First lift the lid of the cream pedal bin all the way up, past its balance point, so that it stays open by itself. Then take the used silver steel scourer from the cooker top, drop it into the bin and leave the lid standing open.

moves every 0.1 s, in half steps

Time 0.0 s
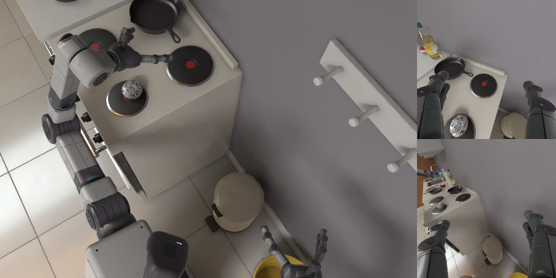C567 R555733285501537593599513494126t500425646i512574647m488574647e580789186 L457724419550551570582498442126t500575645i512426647m488426647e380775376

R499498497 L499496497
R496488495e497488486 L496488495
R494470494501500498500e491462466 L493470493501500498500e502480501
R492450490e482438453 L492450490e502462501
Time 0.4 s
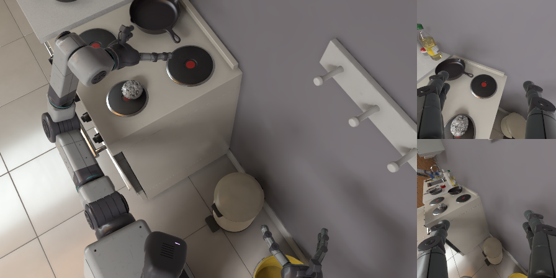C567 R555729284502537593599512494126t500425646i512574647m488574647e580785183 L457720419551550570582498442126t500575645i512426647m488426647e380773376

R494446491e477434457 L494444491e498450499
R498450496e476438463 L499448494e495446497
R504460500e476446466 L504458500e493452496
R508476503e479460470 L510474504e496466495
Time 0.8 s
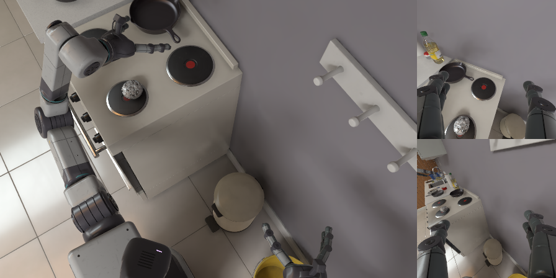C567 R554719284502537593599512494126t500425646i512574647m488574647e575771175 L456711418551550570582498442126t500575645i512426647m488426647e380763375

R508494503499500502500e488482478 L510494504499500502500e502488501
R506502502
hold
hold
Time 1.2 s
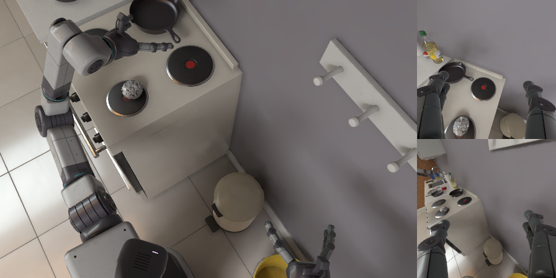C567 R556720285501538593599513494126t500425646i512574647m488574647e573768172 L458711420550551570582498442126t500575645i512426647m488426647e380761375

hold
L515508484495500504500
L536528473489500510500
R500498496 L550546466484500514500
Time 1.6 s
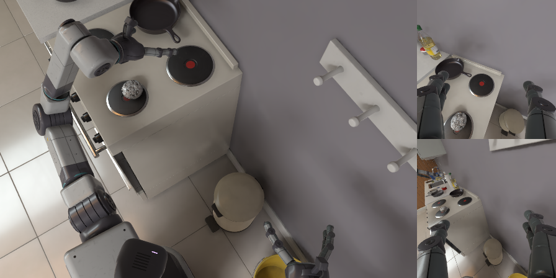C567 R555719285501538593599512494126t500425646i512574647m488574647e573768172 L462715416548557567582499443126t500575645i512426647m488426647e380759375

L552558459483502515500
L547570456481502514500
L541580455481502512500
L536590454482502510500
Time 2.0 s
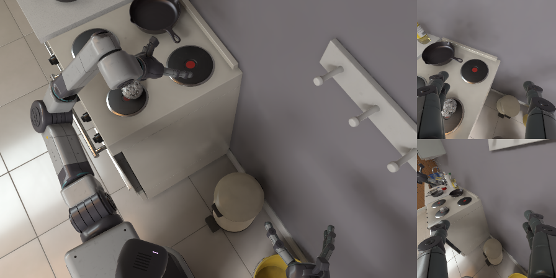C567 R555719284501538593599513494126t500425646i512574647m488574647e573768172 L473732407542570558581499442126t500575645i512426647m488426647e380756375

L529594454483502508500
L522594457484504506500
L519596460485504505500
L516598460486504503500
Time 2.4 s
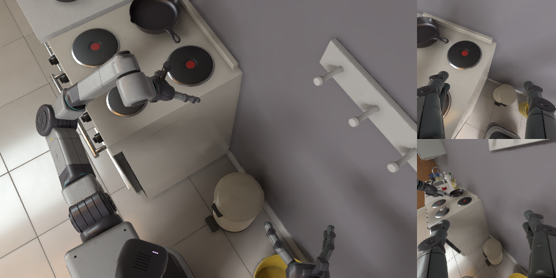C567 R555719284501538593599513494126t500425646i512574647m488574647e573768172 L477754399540578549580496441126t500575645i512426647m488426647e381765375

L511598460490504501500
L509600460491504499500e495574478
L506600461491502499500e490576470
L502600463492502497500
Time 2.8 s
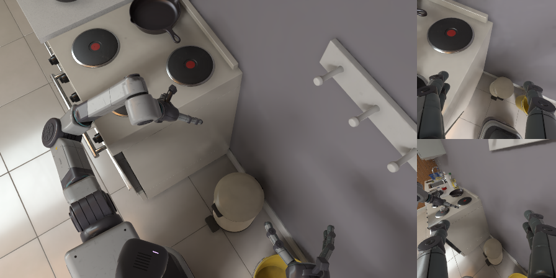C567 R555719284501538593599513494126t500425646i512574647m488574647e573768172 L480776391541580543579492439126t500575645i512426647m488426647e380782370

L502600463493504496500
L501602465493504496500
L500600467494504494500
L498604466495504492500
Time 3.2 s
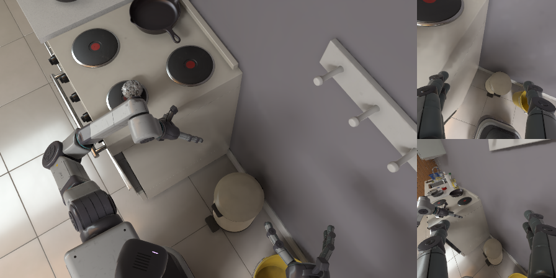C567 R555719284501538593599513494126t500425646i512574647m488574647e573768172 L480798384546581538577486437126t500575645i512426647m488426647e376800356

L498602466498504492500
L498602466498504492500
L497602467498504492500
L496606469498504492500
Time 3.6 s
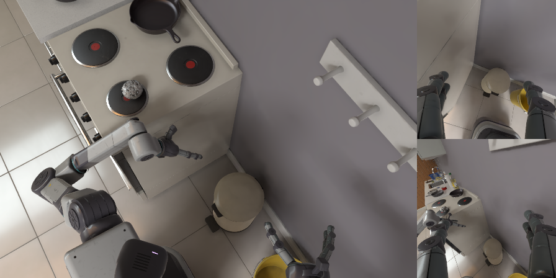C567 R555719284501538593599513494126t500425646i512574647m488574647e573768172 L480819377551579535574481436126t500575645i512426647m488426647e367811335

L496602469499504490500e467516403
L494602468499504490500
L496602469499502490500
L495606471500502488500
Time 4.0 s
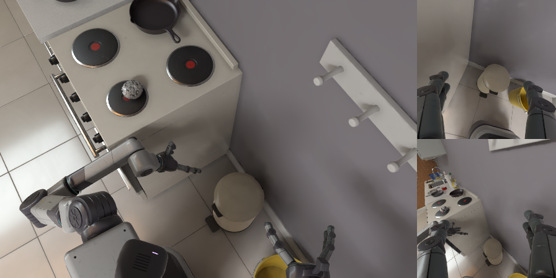C567 R555719284501537593599513494126t500425646i512574647m488574647e573768172 L480844370558574533571475434126t500575645i512426647m488426647e360812316

L495606471502502489500
L497602472501502491500
L499604471501504491500
L498604473501502491500
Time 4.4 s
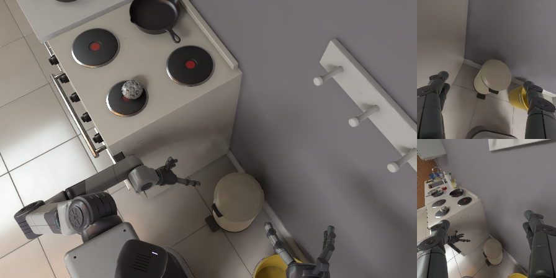C567 R555719284501537593599513494126t500425646i512574647m488574647e573768172 L479867364563570533567471432126t500575645i512426647m488426647e358811306

L497606472501502491500
L498606473502502494500
L500606474502500494500
L503606473502500494500
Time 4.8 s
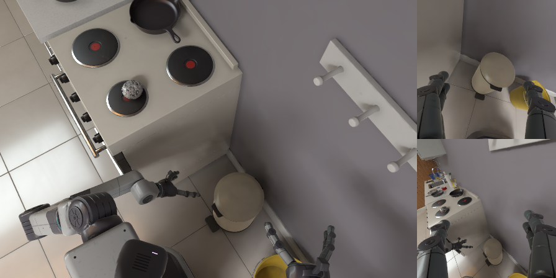C567 R555719284501538593599513494126t500425646i512574647m488574647e573768172 L480890359567566533566468432126t500575645i512426647m488426647e360814305

L503604473
L503604476501498498500
L507602478
L509602478500498500500
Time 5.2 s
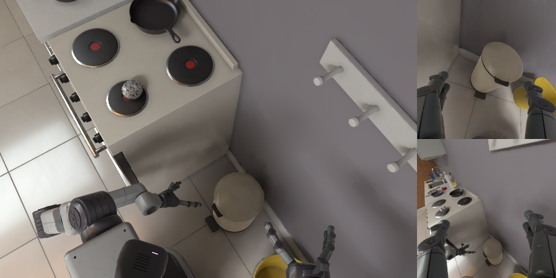C567 R555719284501537593599513494126t500425646i512574647m488574647e573768172 L481913354568565534566468432126t500575645i512426647m488426647e367820307

L511604476499498502500
L512604477500496504500
L516600479498494506500
L517592480497494508500
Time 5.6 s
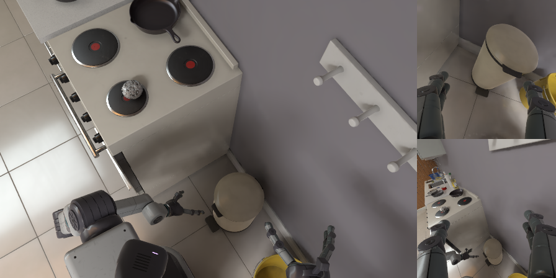C567 R555719284501538593599513494126t500425646i512574647m488574647e573768172 L484936349565567536569469434126t500575645i512426647m488426647e380829308

L518584483497494508500e573536504
L519574486497496508500e569530506
L513556491497496508500e558522501
L509530494e537512497
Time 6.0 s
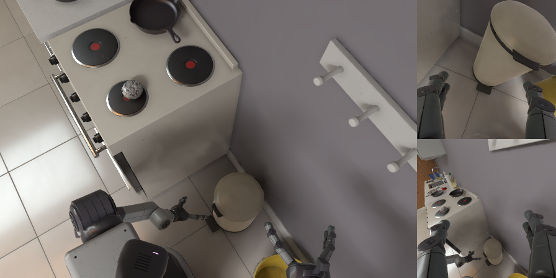C567 R556719284501537593599513494126t500425646i512574647m488574647e573768172 L488950346560571537572471437126t500575645i512426647m488426647e394835309

Le515504498
hold
hold
hold
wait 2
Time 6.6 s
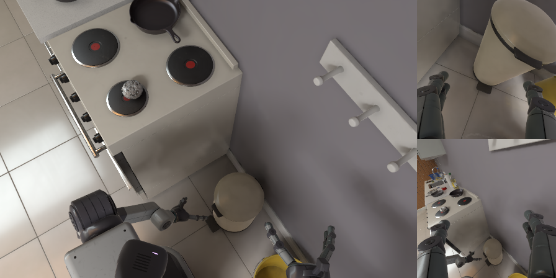C567 R556719284501537593599513494126t500425646i512574647m488574647e573768172 L488951346560571537573472437126t500575645i512426647m488426647e396836308

L497496501
hold
hold
hold
L514516509
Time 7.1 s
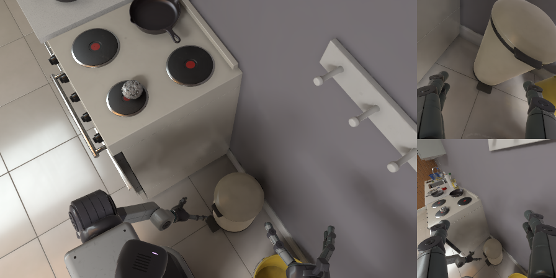C567 R555719284501537593599513494126t500425646i512574647m488574647e573768172 L488951347560571537573472437126t500575645i512426647m488426647e395836308

L529532518
L536534525
L533530523e569508544
L531522522e566504542
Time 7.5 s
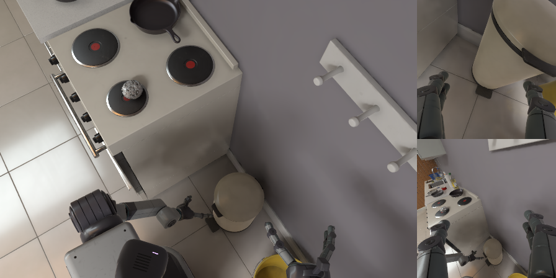C567 R556719284501537593599513494126t500425646i512574647m488574647e573768172 L494958351560571537572471437126t500575645i512426647m488426647e408838317

L527512522e554500530
L519492515e520500510
L513476506e486500491
L503466502e465502480
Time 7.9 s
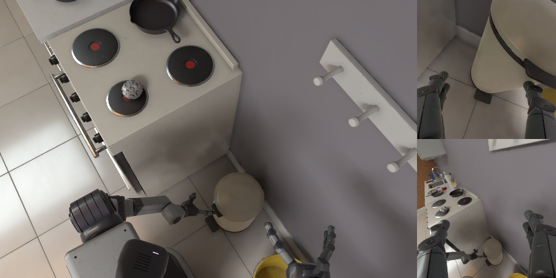C567 R556719284501537593599513494126t500425646i512574647m488574647e573768172 L499958354560571537573472437126t500575645i512426647m488426647e413838320

L503456499e459502472
L503446502
L510436506503502499500
L517424511504502498500
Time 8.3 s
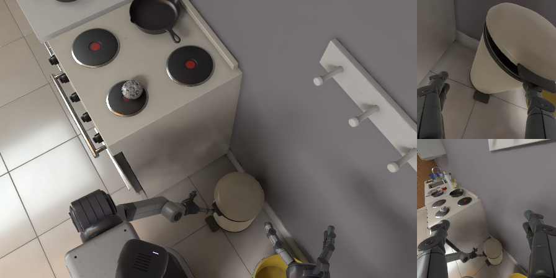C567 R555719284501537593599513494126t500425646i512574647m488574647e573768172 L500947355560572536572472436126t500574646i512426647m488426647e403838311

L522414514502502497500
L528404520502504497500
L533400526503504499500
L538400529503502499500t500501499
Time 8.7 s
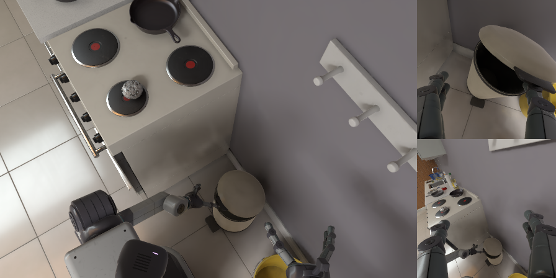C567 R555719284501537593599513494126t500425646i512574647m488574647e573768172 L505928358562570536569473433126t500575646i512426647m488426647e400837296

L543406532503502499500
L553408536504502498500t500501500
L556412538502504497500
L565418543501504498500
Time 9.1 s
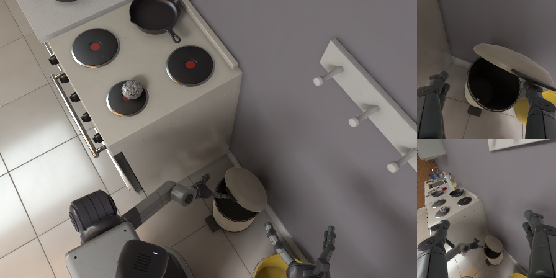C567 R556719284501537593599513494126t500425646i512574647m488574647e573768172 L516909366563569536568474431126t500575646i512426647m488426647e407838291

L569424544503504499500
L576434548e571508531
L578442552501502498500e571506545
L580450553501504498500t500499500e567502562
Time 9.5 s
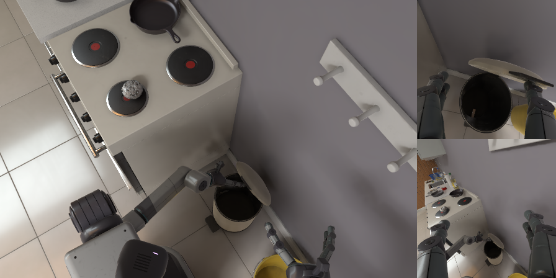C567 R556719284501537593599513494126t500425646i512574647m488574647e573768172 L532895376565568535566474429126t500576645i512426647m488426647e420840298

L580460553503504499500
L577468551504504498500
L570476547t500499500
L556486538503502499500
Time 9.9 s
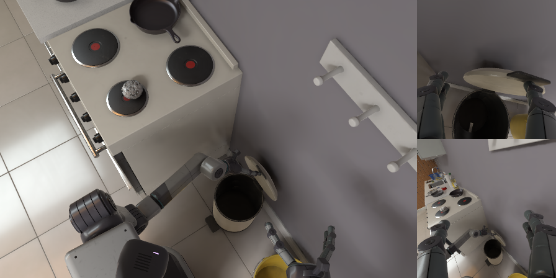C567 R556719284501537593599513494126t500425646i512574647m488574647e573768172 L548889387566566535563475427126t500576645i512426647m488426647e433839311

L551490532e554486539
L538494526e545486531
L529494521500502500500e536488525
L514496511e521492516
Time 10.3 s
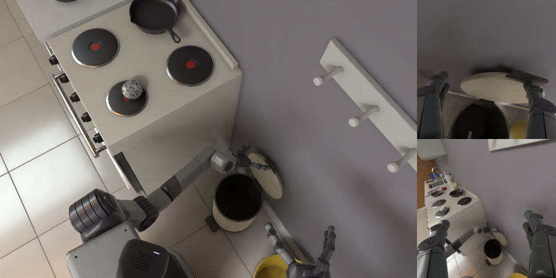C567 R556719284501537593599513494126t500425646i512574647m488574647e573768172 L557888393567566534562476426126t500575645i512426647m488426647e442836318

Le509496508
hold
L498496499
hold
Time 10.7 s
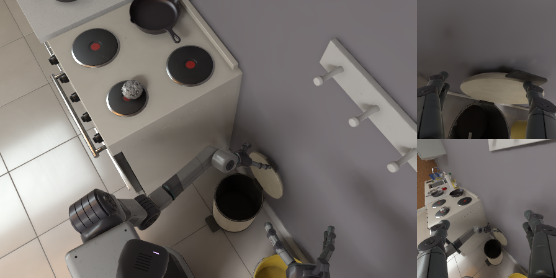C567 R555719284501537593599513494126t500425646i512574647m488574647e573768172 L558888393567566534562476425126t500575645i512426647m488426647e442836318

hold
L475484494500502500500
L449470491498506499500
L429456493498510499500
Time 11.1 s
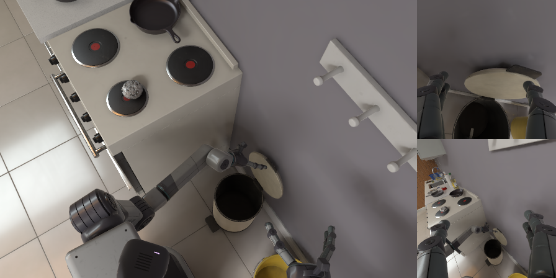C567 R556719284501537593599513494126t500425646i512574647m488574647e573768172 L551884392568566532560475424126t500575645i512426647m488426647e437837317

L423442498499512497500e433508500
L421428497499512497500e432506499
L427418492501512498500e435502501
L430412487503510499500e440500502
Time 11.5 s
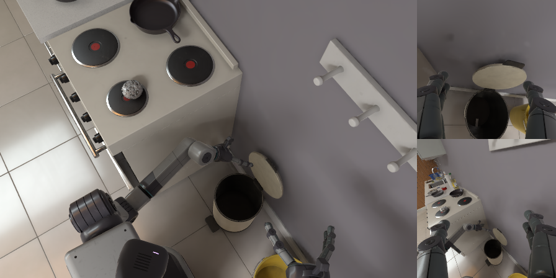C567 R555719284501537593599513494126t500425646i512574647m488574647e573768172 L535869390571565527553475419126t500575645i512426647m488426647e422839316

L434404482503510499500e442498501
L437404479506510499500e447496502
L440402476506508499500e451494502
L440402476506506499500e456492503
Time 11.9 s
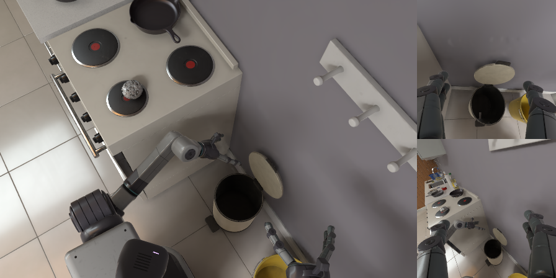C567 R555719284501537593599513494126t500425646i512574647m488574647e573768172 L522848386573564525548478415126t500575645i512426647m488426647e409838316

L441402474507506500500e457492504
L440404479507506500500e461490506
L436404481509504501500e461488509
L432404483509502501500e465488511
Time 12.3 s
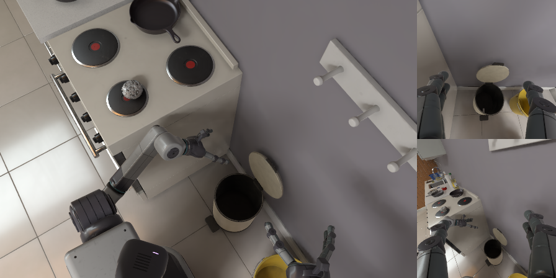C567 R555719284501537593599513494126t500425646i512574647m488574647e573768172 L509828381574562526545484412126t500575645i512426647m488426647e399836316

L433410486507500500500e468490513
L429410493508500503500e470488517
L423412498508500503500e473486521
L419414505508498503500e473484521
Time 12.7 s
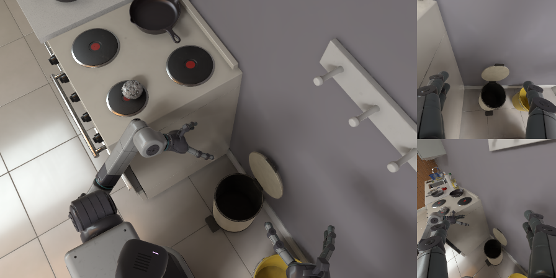C567 R555719284501537593599513494126t500425646i512574647m488574647e573768172 L494810380573562530545489411126t500575645i512426647m488426647e392833319

L417422511508496503500e476486523
L413426521507494504500e480484528
L409434528506492506500e481484530
L409440535506492506500e481482533
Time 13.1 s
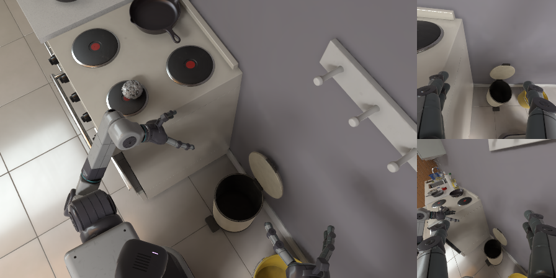C567 R555719284501537593599513494126t500425646i512574647m488574647e573768172 L475795384569562536550495413126t500575645i512426647m488426647e387830323

L406444544506490506500e482480536
L406452552503488507500e481478538
L406458554499488509500e460464536
L409466558499486509500e446452532
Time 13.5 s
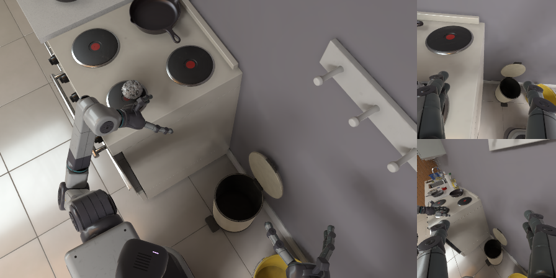C567 R555719284501537593599513494126t500425646i512574647m488574647e573768172 L456786395563566542556499417126t500575645i512426647m488426647e382825330

L410470564500484512500
L411478566497484512500e453452529
L415480567496484514500e448444526
L420486566493482515500
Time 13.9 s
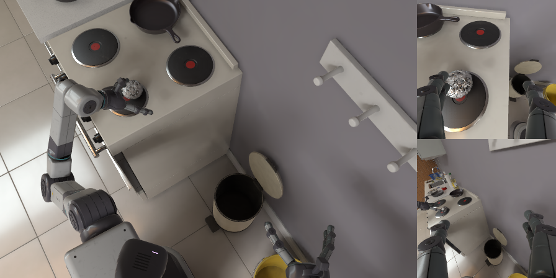C567 R555719284501537593599513494126t500425646i512574647m488574647e573768172 L439783408553571547564503423126t500575645i512426647m488426647e371814336

L429488559493482515500e462448526
L441492552494484513500e459446519
L454494542494486510500e470456517
L472496525
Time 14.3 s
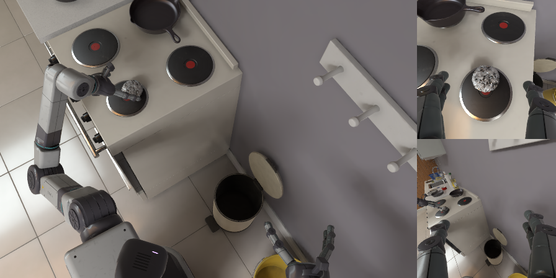C567 R555719285501538593599513494126t500425646i512574647m488574647e573768172 L425782421540578547573504431126t500575645i512426647m488426647e363804340

hold
hold
hold
hold
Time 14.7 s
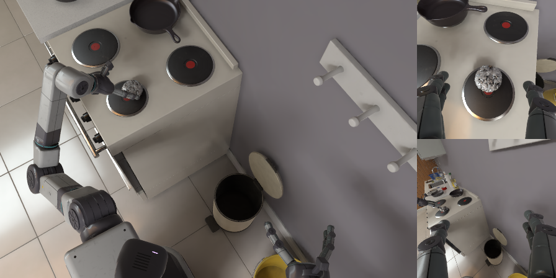C567 R555719285501538593599513494126t500425646i512574647m488574647e573768172 L425782421540578548573505432126t500575645i512426647m488426647e363803340

hold
L499494494
hold
hold
hold
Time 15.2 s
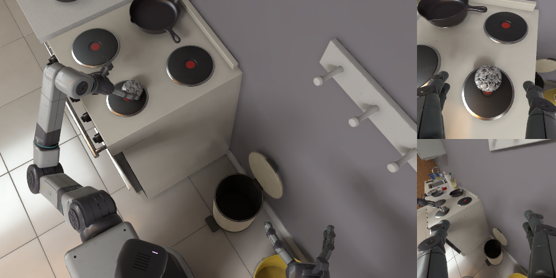C567 R555719285501538593599512494126t500425646i512574647m488574647e573768172 L425781421540578548573505432126t500575645i512426647m488426647e363803340

L505518503t500494500i500506500m500506500
L512536510t500488500i500511500m500511500
L513544513t500488500i500512500m500512500
L510542514t500490500i500511500m500511500
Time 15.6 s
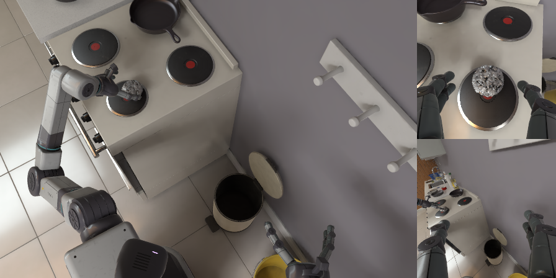C567 R555719285501538593599513494126t500425646i512574647m488574647e573768172 L427789423539579548573505432108t500563646i512438647m488438647e363805338

L510538511t500493500i500511500m500511500
L511532509t500495500i500511500m500511500
L509526508t500495500i500511500m500511500
L506518506t500494500i500511500m500511500
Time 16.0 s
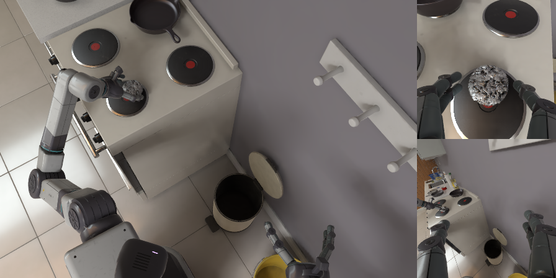C567 R555719285501538593599512494126t500425646i512574647m488574647e573768172 L429796426539579548573505432088t500556646i512450647m488450647e364807336

L502508501t500493500i500511500m500511500
Lt500492500i500511500m500511500
L499498497t500491500i500512500m500512500
Lt500491500i500505500m500505500
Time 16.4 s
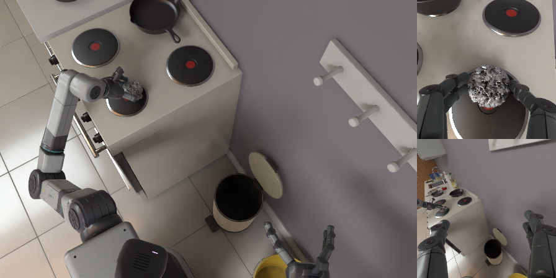C567 R555719284501538593599512494126t500425646i512574647m488574647e573768172 L429797426540578548573505432067t500547646i512463647m488463647e364807336

Lt500491500i500505500m500505500
Lt500497500i500504499m500505499
L499492497t500485498i500514497m500517497
L499478497t500472494i500523494m500527493
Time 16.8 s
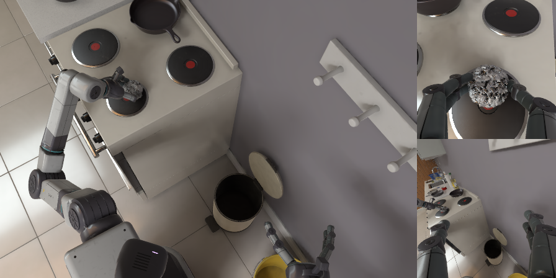C567 R555719285501538593599513494126t500425646i512574647m488574647e573768172 L429797426540579548573505432059t500543646i512470646m488464647e364807336

L503460495t500469493i500522494m500528493
L510444492t500465490i500524493m500532491
L519436486t500465490
L529440480t500465490i500523493m500531491
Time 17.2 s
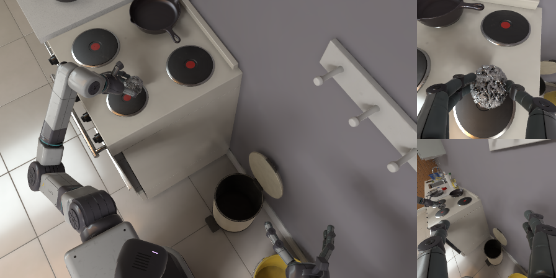C567 R555719285501538593599512494126t500425646i512574647m488574647e573768172 L432786425540578548573505432050t500539645i512475645m488469646e364803342

L533450478
L522468483t500471493i500519495m500526493
L508486491t500477495i500514496m500520494
Lt500484497i500509498m500514496
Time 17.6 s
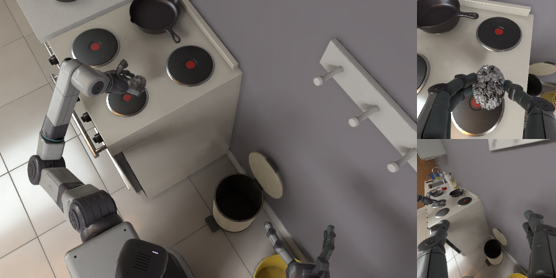C567 R555719285501538593599513494126t500425646i512574647m488574647e573768172 L436781422539578548573505432044t500536645i512477645m488474646e364799346

Lt500491499i500505499m500509498
L500496496t500496500i500501500m500503499
L515498476502508497500t500499500i500499501m500502500e508512495
L533498452503518495500t500500501i500498501m500501500e509522489
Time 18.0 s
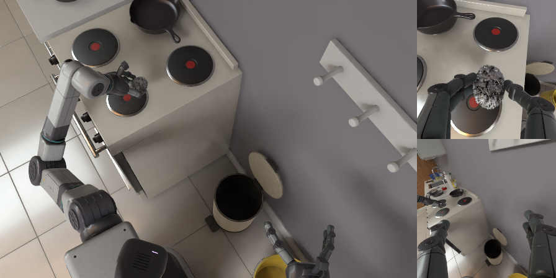C567 R555719285501538593599512494126t500425646i512574647m488574647e573768172 L439781419543577547570504429046t500538645i512476646m488473646e365800346

L547502433504524490500t500501500i500498500m500499500
L555508424504526490500t500501500i500498500
L561514418504526490500t500498499i500501500m500502500
L566520419502526489500t500494500i500504500m500505500
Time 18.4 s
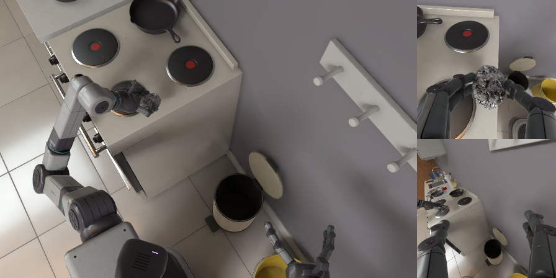C567 R555719284501538593599512494126t500425646i512574647m488574647e573768172 L451784403555573540556502417049t500539645i512474646m488472646e366807340

L568528420502524489500t500491499i500507499m500508499
L568536422502522489500t500489498i500508498m500509498
L569544425503520492500t500492499i500505499m500507499
L564550432503518492500t500495499i500503499m500505499
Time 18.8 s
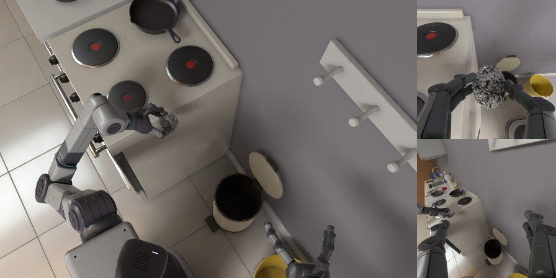C567 R555719284501538593599513494126t500425646i512574647m488574647e573768172 L466792387565569532543501410046t500538645i512476646m488473647e368813333

L565560435500516493500t500496500i500502500m500504500e509530456
L564566441500512493500t500497500i500501500m500503499
L563570450502510494500t500498500
L559574455500510496500t500498500i500501500m500502499
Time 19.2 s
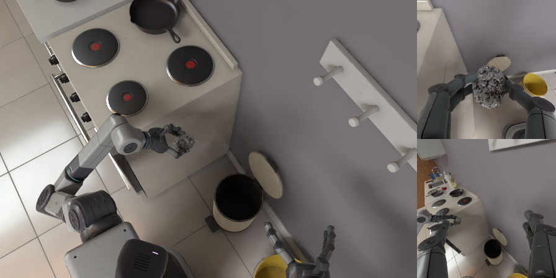C567 R555719284501538593599513494126t500425646i512574647m488574647e573768172 L481807375571565526535500406048t500539646i512475646m488473647e369818323

L557582458500508496500t500498500
L553584465500506496500t500498500m500502500e511516467
L553590469499506497500t500499500i500501500e515520472
L552594474t500498500e518518478
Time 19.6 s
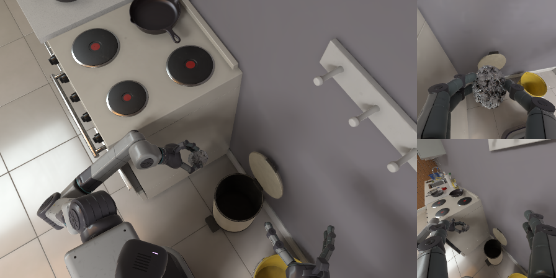C567 R555719284501538593599513494126t500425646i512574647m488574647e573768172 L493826368574564523531499405049t500540646i512475647m488472647e371822316

L549594479498502499500t500497500e521518482
L547596482t500496499m500503499e524520484
L544596487i500502499m500504499e529522488
L542596489e533524490
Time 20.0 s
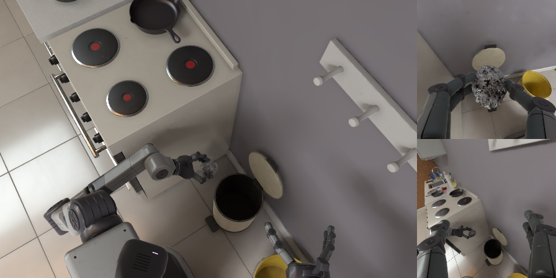C567 R555719284501537593599513494126t500425646i512574647m488574647e573768172 L503847365574564522530498405049t500540645i512475647m488472647e375826312

L541600491499500502500e537524490
L539600494498498503500t500495500e540524492
L538600496t500493499i500504499m500505499e544522495
L536598499498498503500t500492499m500506499e544522497
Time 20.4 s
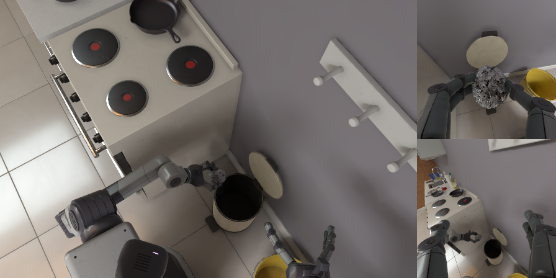C567 R555719284501537593599513494126t500425646i512574647m488574647e573768172 L512869364572565522531498405049t500539645i512475646m488472647e383831310

L534598503498498503500e548522502
L536600504498498503500t500494500
L535602505498498506500
L535600505498496506500t500495500i500503499m500505499
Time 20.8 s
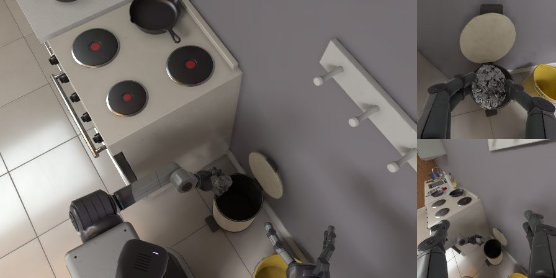C567 R556719284501537593599513494126t500425646i512574647m488574647e573768172 L519889365570568522532497405048t500539646i512475646m488472647e393835311

L533600504498496506500t500496499m500504499e563518509
L532598506500498507500i500502500e566514511
L535600505499500509500t500496500e573512520
L536600504499500509500t500495500e578508526
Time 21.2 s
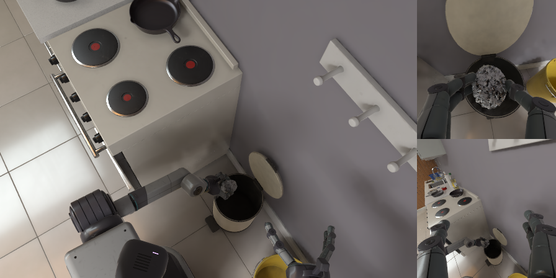C567 R555719284501537593599513494126t500425646i512574647m488574647e573768172 L527914366565572522534498406049t500540645i512475646m488472647e407838314

L540600497499500509500i500503499e585506526
L541590491499500509500t500494499e590500522
L542578479499500509500t500495499e589498516
L542562472499502509500e585494511
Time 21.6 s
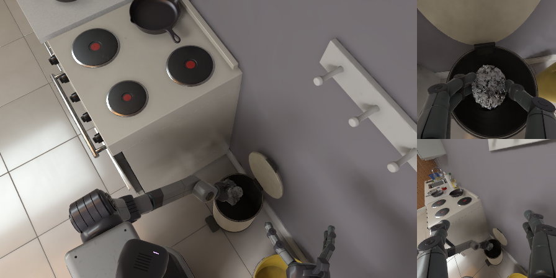C567 R556719284501538593599513494126t500425646i512574647m488574647e573768172 L537933363561577521533500406048t500539645i512475646m488472647e425838319

L530552479497502508500e575490517
L520544491498502506500e566484523
L506526502t500494500
hold
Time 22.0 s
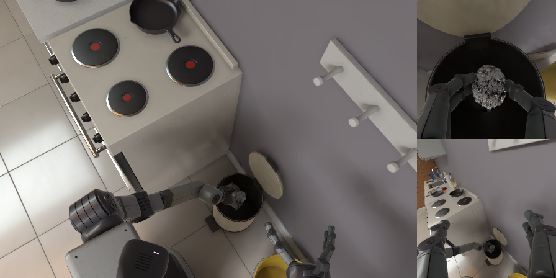C567 R556719284501537593599513494126t500425646i512574647m488574647e573768172 L540941362558579520532500405048t500539645i512475646m488472647e437836322

hold
Lt500495499m500505499
L498496499
Lt500496500
Lt500496500
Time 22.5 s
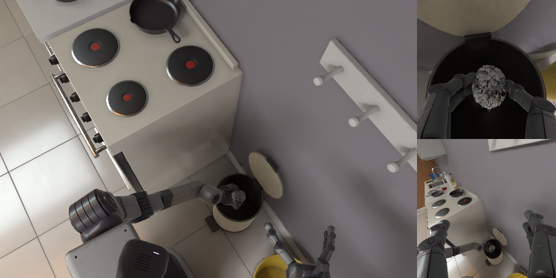C567 R556719284501537593599513494126t500425646i512574647m488574647e573768172 L540941362558579520532500405048t500539645i512475646m488472647e437836323

Lt500495500
L497496501t500494499
Lt500493499i500504499m500505499
hold
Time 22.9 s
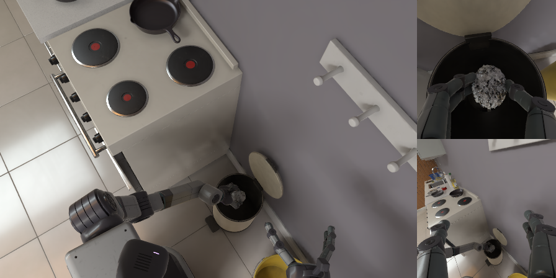C567 R556719284501537593599513494126t500425646i512574647m488574647e573768172 L540941362558579520532500405048t500539646i512475646m488472647e437836323

Lt500494499
Lt500497500i500502500m500503500
L500494500t500501500i500500501m500501500
L500492500i500499500m500499500
L498490499t500502500i500498500m500498500
Lt500502500i500497500m500497500
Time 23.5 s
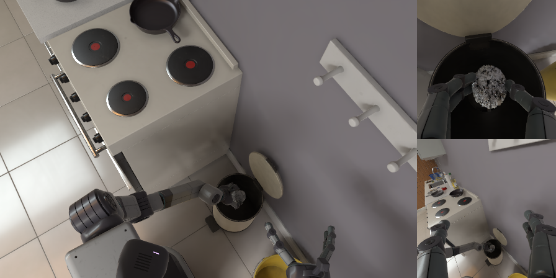C567 R556719284501537593599513494126t500425646i512574647m488574647e573768172 L540941362558579520532500405050t500541646i512474647m488471647e437836322

L498492499t500503500i500497500m500497500
L498492499t500508500i500487500m500488500
L498492499t500513500i500480500m500483500
L500490500t500516500i500477500m500479500
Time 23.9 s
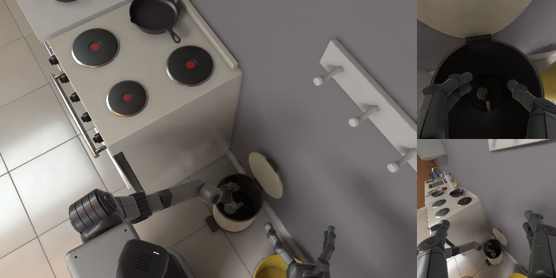C567 R556719284501537593599513494126t500425646i512574647m488574647e573768172 L540940362558579520532500405068t500548646i512463647m488461647e436836322

L498486499t500519500i500478500m500479500
L498476496t500518500i500479500m500480500
L493460496t500513500i500481500m500481499
L488442497t500507500i500483499m500484499
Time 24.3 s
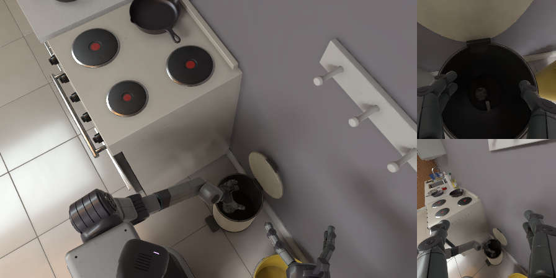C567 R556719284501537593599513494126t500425646i512574647m488574647e573768172 L540935361558579520532500405116t500570646i512437647m488436648e431838319

L480430494t500506499
L470418491t500504500e440508464
L461414487e436506462
L456416484e437502469
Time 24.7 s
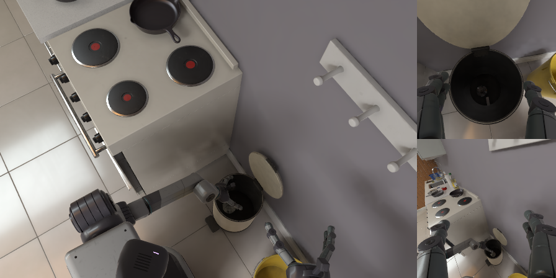C567 R555719284501537593599513494126t500425646i512574647m488574647e573768172 L534919359558579520532500405126t500576646i512426646m488426647e418839312

L453420484e438498475
L455428485
L459438486
L469458490
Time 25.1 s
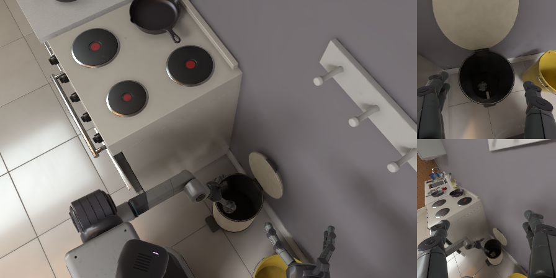C567 R555719284501537593599513494126t500425646i512574647m488574647e573768172 L524904356558579520532500405126t500576646i512426646m488426647e405838307

L484480495
hold
hold
hold
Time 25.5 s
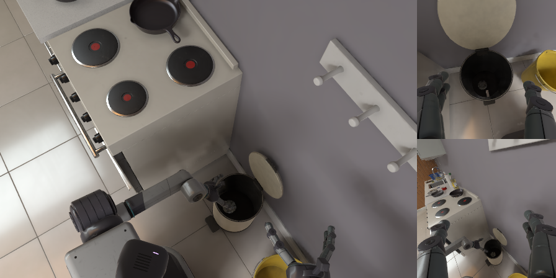C567 R556719284501537593599513494126t500425646i512574647m488574647e573768172 L522902355558579520532500405126t500576646i512426646m488426647e403838306

hold
hold
hold
hold
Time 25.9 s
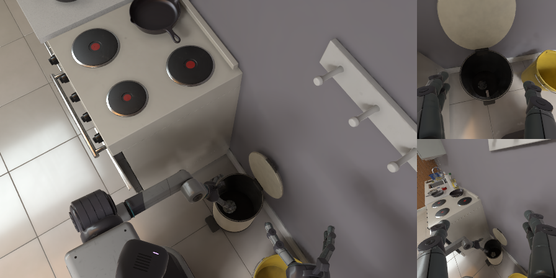C567 R555719284501537593599513494126t500425646i512574647m488574647e573768172 L522902355558579520532500405126t500576646i512426646m488426647e403838306

hold
hold
hold
hold
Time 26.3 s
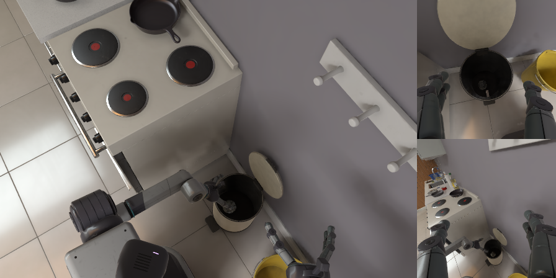C567 R556719284501537593599513494126t500425646i512574647m488574647e573768172 L522902355558579520532500405126t500576646i512426646m488426647e403838306

done
